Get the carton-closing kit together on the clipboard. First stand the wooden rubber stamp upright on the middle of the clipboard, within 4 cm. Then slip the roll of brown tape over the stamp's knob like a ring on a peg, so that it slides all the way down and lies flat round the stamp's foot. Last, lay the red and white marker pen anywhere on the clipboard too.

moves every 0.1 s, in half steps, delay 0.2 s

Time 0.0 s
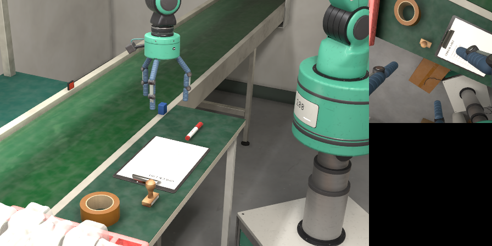C527 R488679624500599490433507573128e580533683

hold
R498516502494500502500
R498544504486500504500
R498562504476500507500
R496560502468500511490
R496556502464500513500
R494556502462500513484
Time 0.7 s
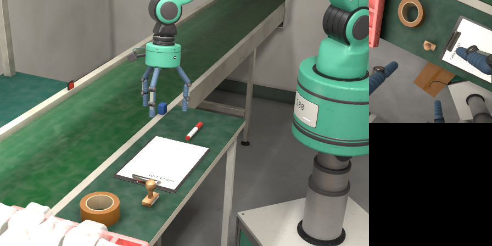C527 R487688624496597478432514572125e578535685

R494558500462500513500
R494556500464500513500
R494554498464500513484
R494556496464500515500
R494556496462500515481
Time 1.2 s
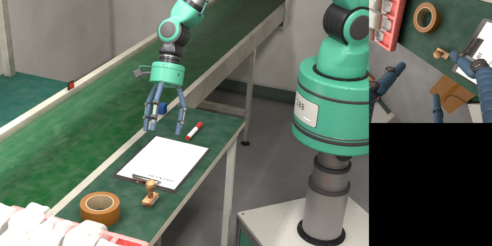C527 R486702624488586451430527566103e575544692

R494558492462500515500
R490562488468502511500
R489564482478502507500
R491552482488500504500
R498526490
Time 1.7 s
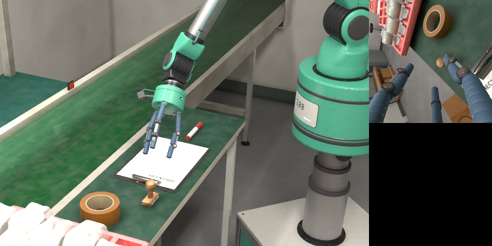C527 R484720622479564426426539554072e570565697

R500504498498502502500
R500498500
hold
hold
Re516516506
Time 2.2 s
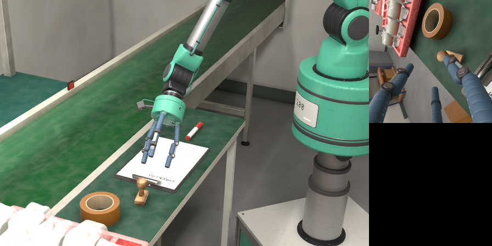C527 R483725620478561424425540553072e567573696

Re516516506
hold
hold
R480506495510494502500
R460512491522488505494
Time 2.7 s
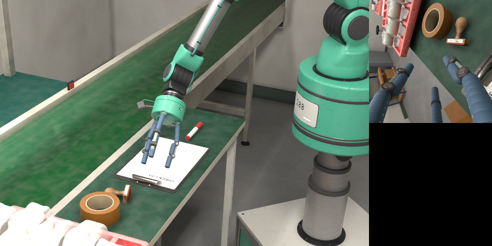C527 R483725620478561424425540553072e568574697

R454514491528482507500
R464512495530480505488
R466510495532478505500
R466512495534476503482
R468510495532476503500
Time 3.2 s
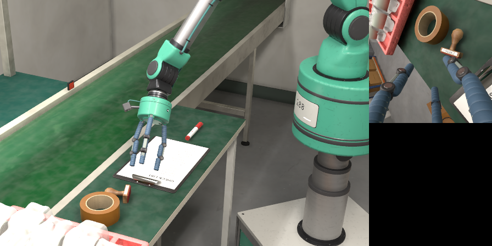C527 R474728618485575436417525549066e561573692

R468510495530476501494
R468510495530474499500
R466510497530472497495
R468512495528472497500
R470510495528472495500
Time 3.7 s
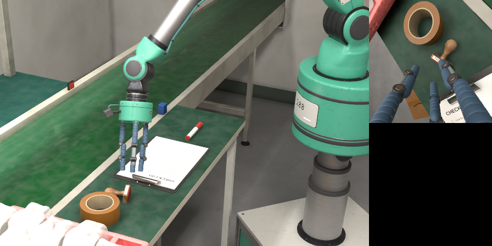C527 R465731617497590457406513533045e550571683

R468508497528472493500
R468510497526472493500
R470510497524470491500
R466508497524470489500
R460512493522474489500
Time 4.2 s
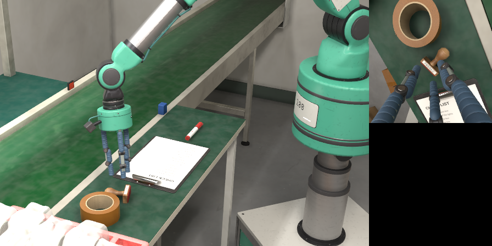C527 R457734616511598481401513510043e540581672

R458514491518478489500
R472508495510486494500
R490504498
hold
hold
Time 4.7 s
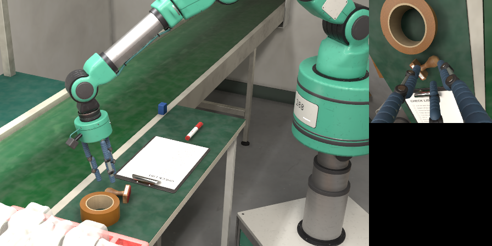C527 R448737614522598499403522493043e531599664

R496522500
R494540500500502502500
R496558500
R502556498
R506544498
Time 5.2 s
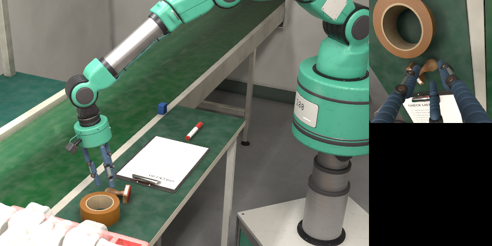C527 R447742614521598499402521494043e530602663

R506532500
R504514500
hold
hold
hold
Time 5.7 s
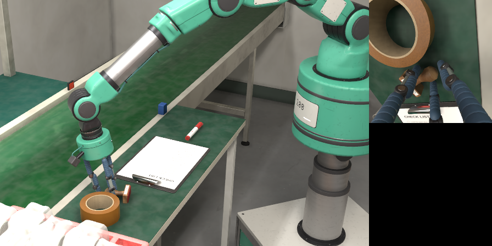C527 R448752614521598499402521494043e528608662

R500500502500500500460
R500500502500500500460
R500498500500500500460
hold
R500500500500500500467
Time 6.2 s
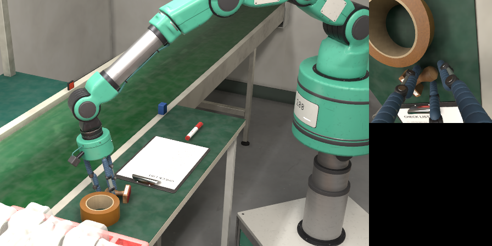C527 R448751614521598499402520494036e528608662

R500500500
R500494500
R500468500
R500440502498500502500
R502416506498498510500
R508414514497496518500
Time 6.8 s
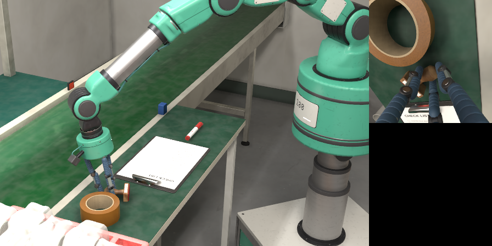C527 R448749614521598499402520494031e529606663

R515428522497494526500
R519450531495494532500
R523474537493492534500
R527482541493492536500
R529490543491492536500
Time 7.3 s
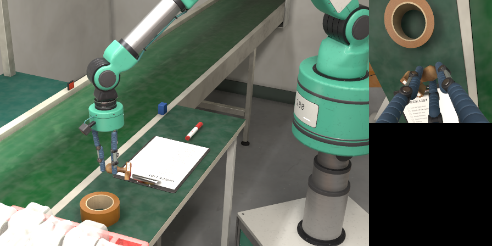C527 R450731619501600495400501490031e541580668

R531496543489492536500
R529498545489492534500
R529498543489494534500
R523498539491496530500
R519498527493496522500
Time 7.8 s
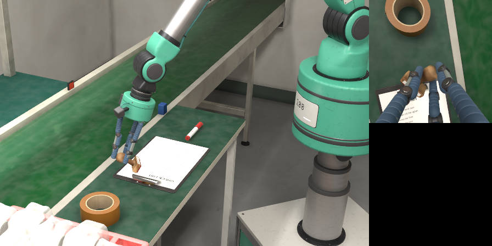C527 R458728630469594484407466484031e558563678

R515500520495496518500
R515498522495496518500
R519496529495496524500
R525498537493494530500
R529498545493494536500
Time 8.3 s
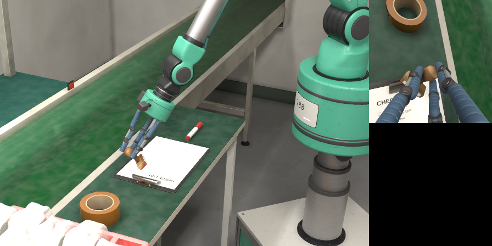C527 R463728638450583477418446484031e565560684

R529496547493496538500
R529498545495498540500
R531496545495498540500
R531498545497498540500
R529496545497498542500
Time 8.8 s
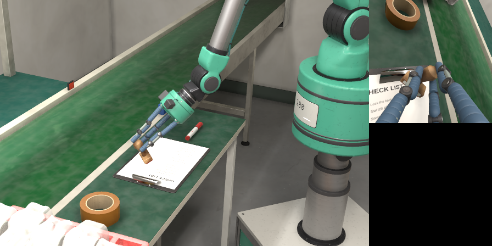C527 R470727648430565470437424484031e571563690

R532498549499500542500
R534498551499502540500
R540512557503504534500
R546534565505506526500
R536548551504504516500
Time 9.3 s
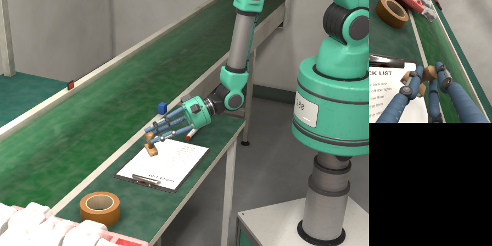C527 R479726661411532468471405485031e569576693

R517554525
R502540506
Re405512465
R502502500
Re411494469
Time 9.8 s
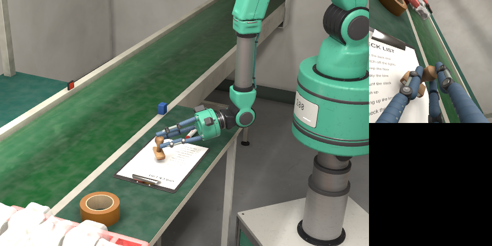C527 R486736671407522471483403483031e564593695

hold
R500498500500502500500
hold
R500504502494500498500
R500512502486500494500
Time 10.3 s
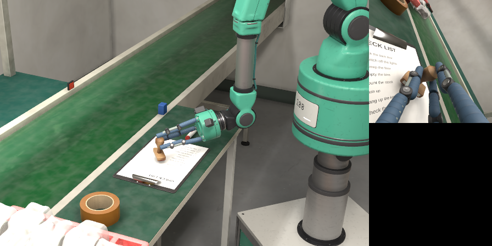C527 R486737671407522471482403483032e564593695

R500516502486500494500
R500514500492500496500
R500510502
hold
hold
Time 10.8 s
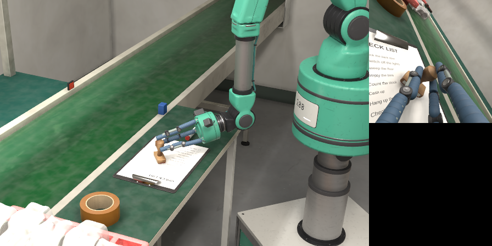C527 R486739671407523470479403491032e562595696

R500500500500500500540
hold
hold
hold
hold
hold
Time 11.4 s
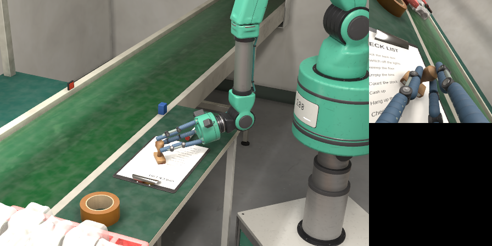C527 R486740672407522470479403491036e562596696

hold
hold
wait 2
R504466502
R506432500500500498520
R497416482500498488500
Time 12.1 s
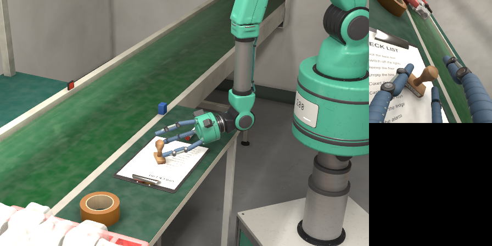C527 R486740672407523470479403491072e562596696

R489426462499498476534
R478448451497498466500
R474478447499500462540
R470498445501500460540
R472502443501502460540
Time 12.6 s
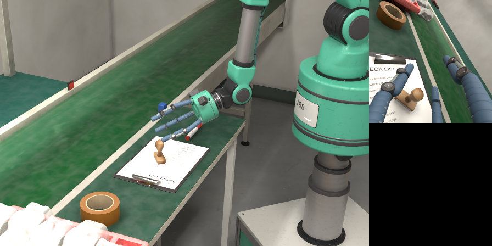C527 R484722664413539468462408492072e573571696

R472504445503502460540
R472508445505502458519
R472506447505504460500
R472506449505506460500
R472506445507504460500
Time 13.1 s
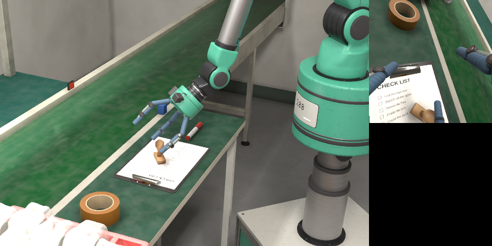C527 R476724649432568471431428492128e575558691

R474506445509504460500
R474506447509506462500
R472504447511508462500
R474504445511508462500
R474506443513508464500
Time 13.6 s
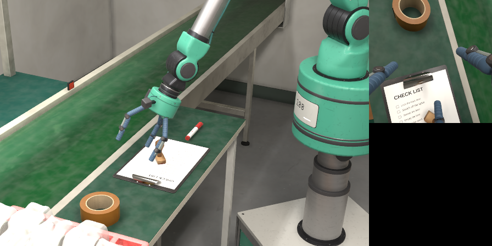C527 R469726635459589480410457493128e568556683

R476506445513508464500
R474504447515508466500
R472504449517508465500
R472506447517510465500
R474506447517510467500
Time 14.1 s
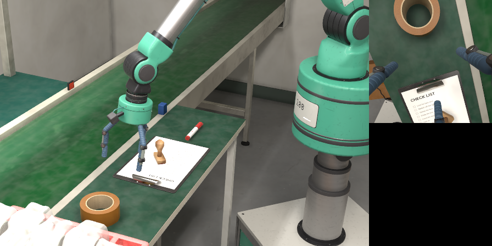C527 R463727621486599493401486497128e554566671

R477504453517508471500
R475504453511508482500
R472508447506508492500
R466512439496508508500
R458518429487510522500
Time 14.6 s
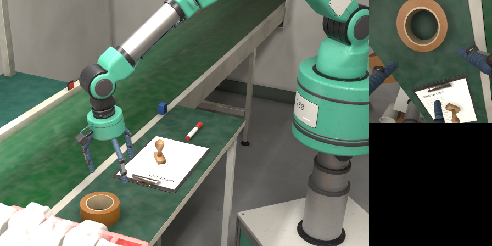C527 R455728607513599508401513505128e540588657

R462534437487508522500
R468546447490504516500
R481542467
R494518488496500504500
hold
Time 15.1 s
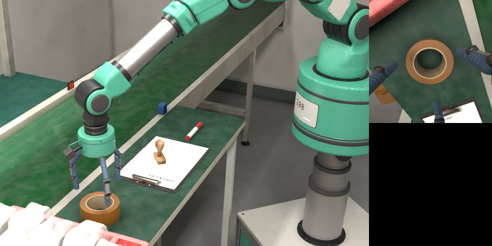C527 R445737590502600502401502512128e538599651

hold
hold
R500500500
R500506500
R498524500
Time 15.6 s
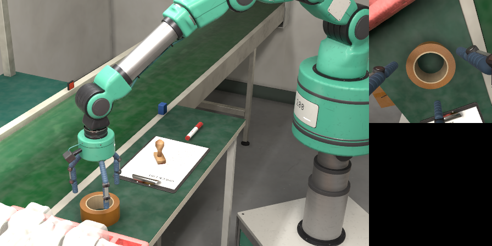C527 R445738590501600500401501512128e538601650

R498544500
R498556500500500502500
R500554500
R500544500
R498530500
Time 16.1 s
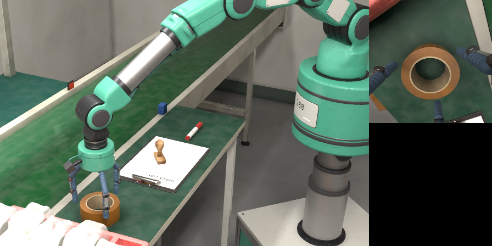C527 R445748589500600500401500512128e536606649

R500514500
hold
hold
hold
R500500500498500500460
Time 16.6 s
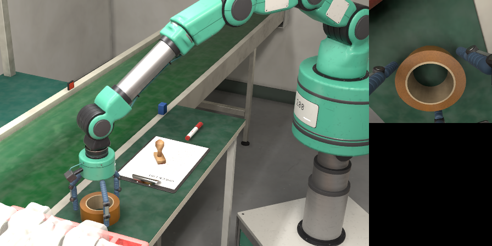C527 R445753589500600500401500512128e535611648

R500500500498500500460
R500498502500500500460
R500498500
hold
R500500500500500500460
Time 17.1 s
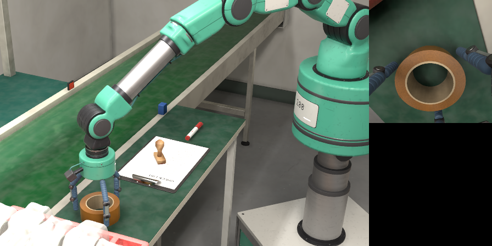C527 R445753589500600500401500512128e535611649

R500500500500500500460
R500500500500500500490
R500492500500500500490
R500466500500500500490
R502436504500502500500
R507410518500506500500
R517408537500512500500
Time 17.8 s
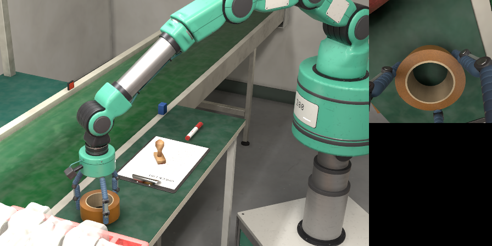C527 R445749589500600500401500512110e536609649

R530422561500518498500
R540444581502522498500
R545468593502522498500
R547480597502522498500
R547492599502524498500
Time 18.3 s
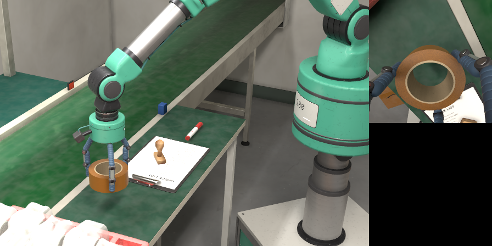C527 R451730604499600499404499526110e542586658

R547498599502524498500
R549500599502524498500
R549498599502522498500
R549500599502522498500
R547498599502524498500
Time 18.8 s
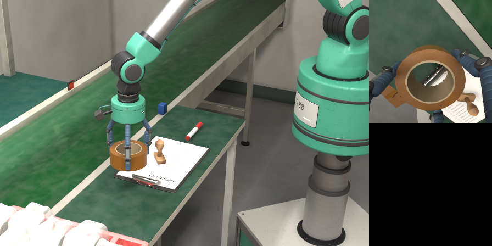C527 R464729630499600499412500547110e549570671

R549500597502524498500
R549498597502522498500
R547498597502518498500
R543498591502514498500
R536500577502508498500
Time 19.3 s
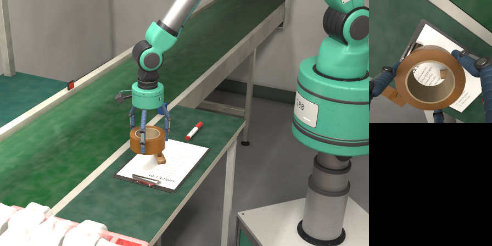C527 R477729656500600499423500564110e555559685

R528498557
R515498530502500500500
hold
hold
hold
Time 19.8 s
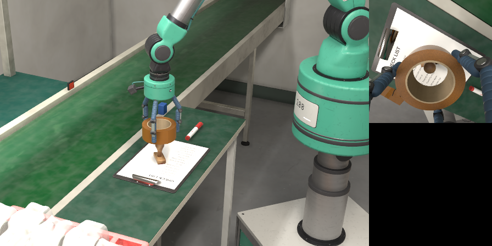C527 R484729672500600500427500568110e559554694

hold
R502524498
R504552498
R504570498
R502568500498500502500
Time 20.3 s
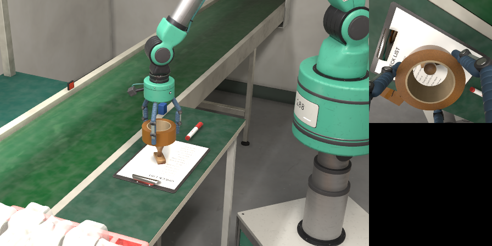C527 R484732671500600500427500568110e559555693

R502562500
R500552500
R500536500
R502526500
R502512500
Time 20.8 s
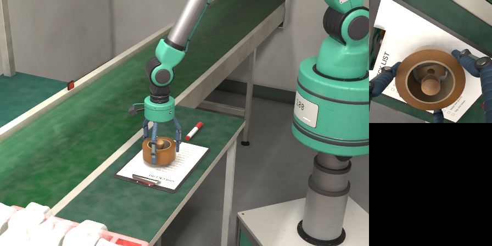C527 R484749671500600500427500568110e551566691

hold
hold
R500500502
hold
hold
R500500500500500500518
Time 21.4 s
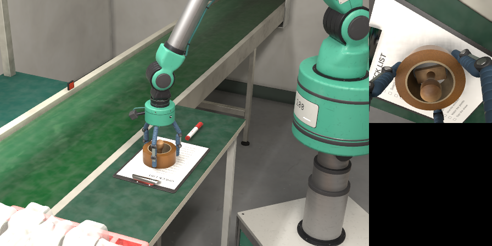C527 R485752671500600500427500568110e549569691

hold
hold
hold
hold
hold
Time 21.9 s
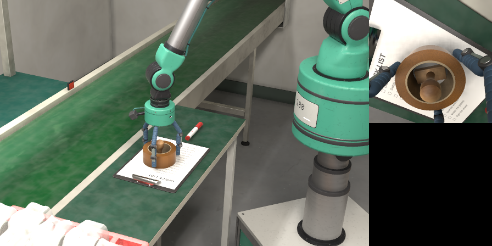C527 R485752671500600500427500568116e549569690

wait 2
R500468500
R502434502
R504408508498500500500
R511406522492502498500
R525424547482504499500
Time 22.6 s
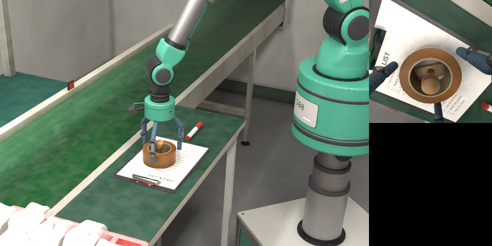C527 R485745671499600500427500568128e552564692

R540450573472506501477
R549480589466508501500
R551494592464508501460
R551502592464508503460
R551502592464508507460
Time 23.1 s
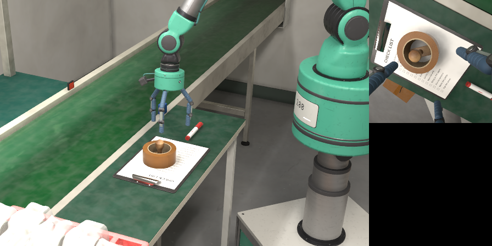C527 R493729685498598481430512570128e565550709

R549500593464508509466
R547502591466508511461
R547504587468508513500
R547502587470510515494
R545508589473510517500
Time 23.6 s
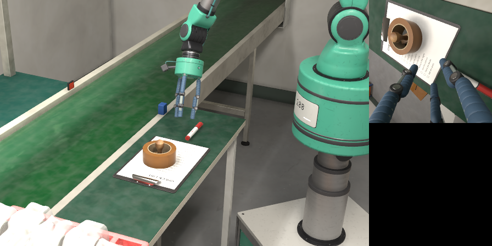C527 R504729708490587452433530568054e576554734

R545522585477510517500
R536542561482506513500
R519558529492504506500
R506546508498502502500
R502520502
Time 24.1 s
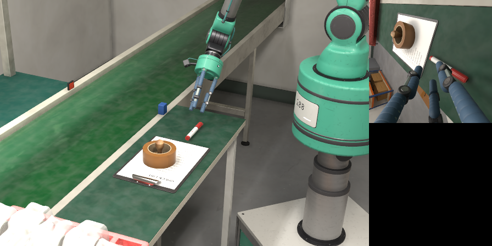C527 R517734732472568432434537565035e581566756

hold
hold
R496516486
R491534474502500500500
R489542468
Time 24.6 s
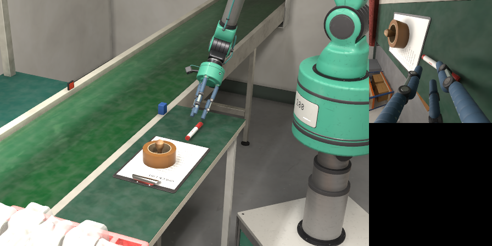C527 R518740733471567432434537565035e579571759

R491536472
R491532480
R494522486
R498510492500502500500
hold
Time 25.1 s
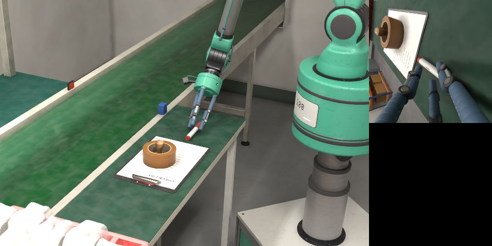C527 R515749726471568432434537565035e573578757

hold
hold
R500500500500500500465
hold
hold
R500500500
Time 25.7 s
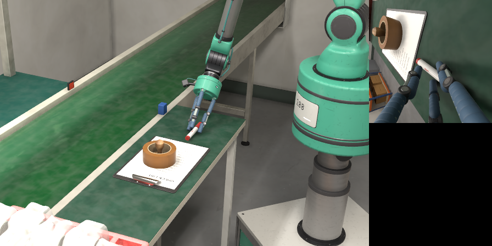C527 R515751725471568433434537566035e572579756

hold
hold
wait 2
R500494500
R500470498
R500444490
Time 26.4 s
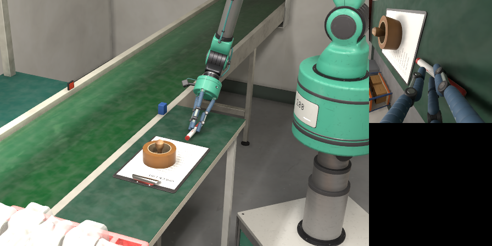C527 R515751725471568433434537566020e572579756

R497432462500502500500
R492438432
R491460408500502500500
R489482398498502500500
R489496392498504500500
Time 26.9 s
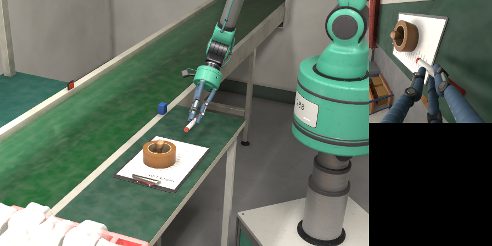C527 R514737715470569434435536567020e578568748

R489500392498504500500
R489498390498504502500
R489498392498504502500
R491500392498504500500
R489502394498504500500
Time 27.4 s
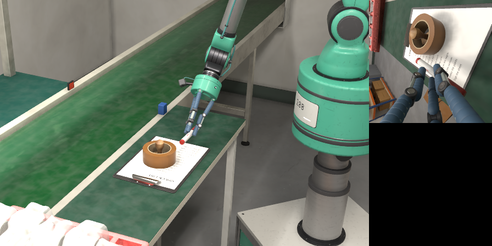C527 R511736686468569435438536569020e579565730

R487516402498504502500
R491532416
R496548448498502500500
R497558478
R498550496
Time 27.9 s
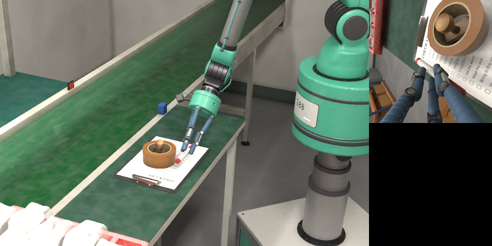C527 R508740661466568436440536571020e578569714

R500538500
R500518502
R500506502
hold
hold
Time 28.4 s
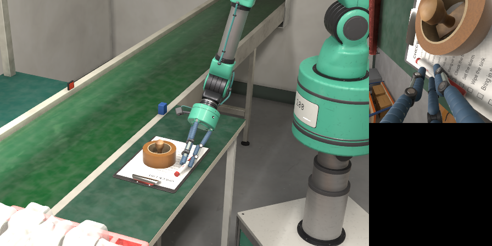C527 R508750660465568435440537571020e573578712

R500500500500500500510
hold
hold
hold
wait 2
R502496500
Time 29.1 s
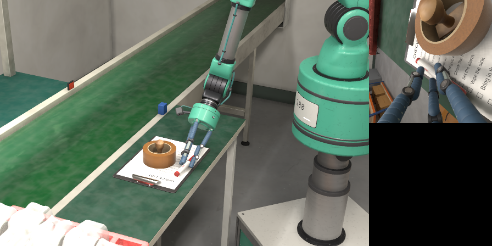C527 R508750660465568435440537571030e573578712

R504478506e522484505
R506456514
R513434526
R519424537500500500540
R527422547500500500540
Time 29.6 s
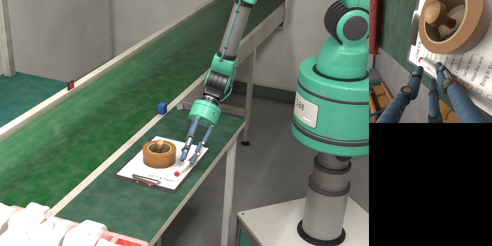C527 R509745661465568435440537571030e577575713

R530428553500498500540
R526438549500498498540
R521448539500500498540
R513470522500500500540
R504492508500498500540
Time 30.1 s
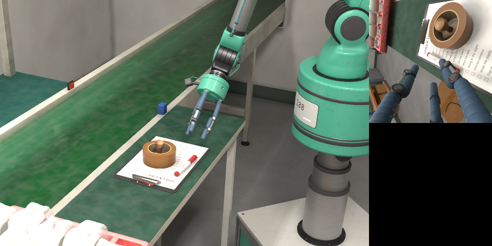C527 R515726673465568436440536571064e589558720

R500500502500498498540
R498500500500500498540
R500498500500500500526
hold
hold
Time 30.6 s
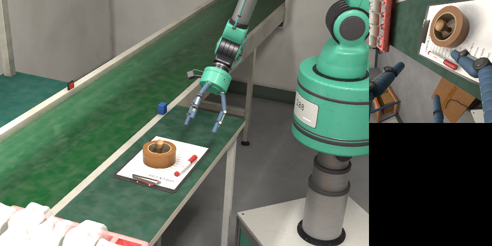C527 R517723676465568436440537571110e592554721

hold
hold
hold
R500500500
hold
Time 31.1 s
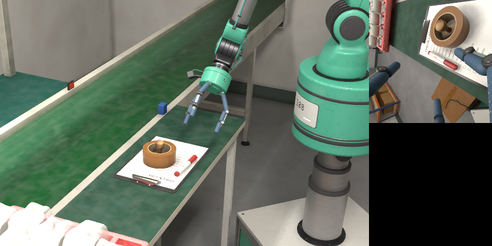C527 R517723676465568436440537571122e592554721

hold
hold
hold
hold
hold
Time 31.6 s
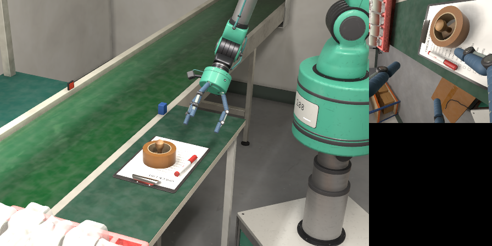C527 R517723676465568436440537571122e592554721

done
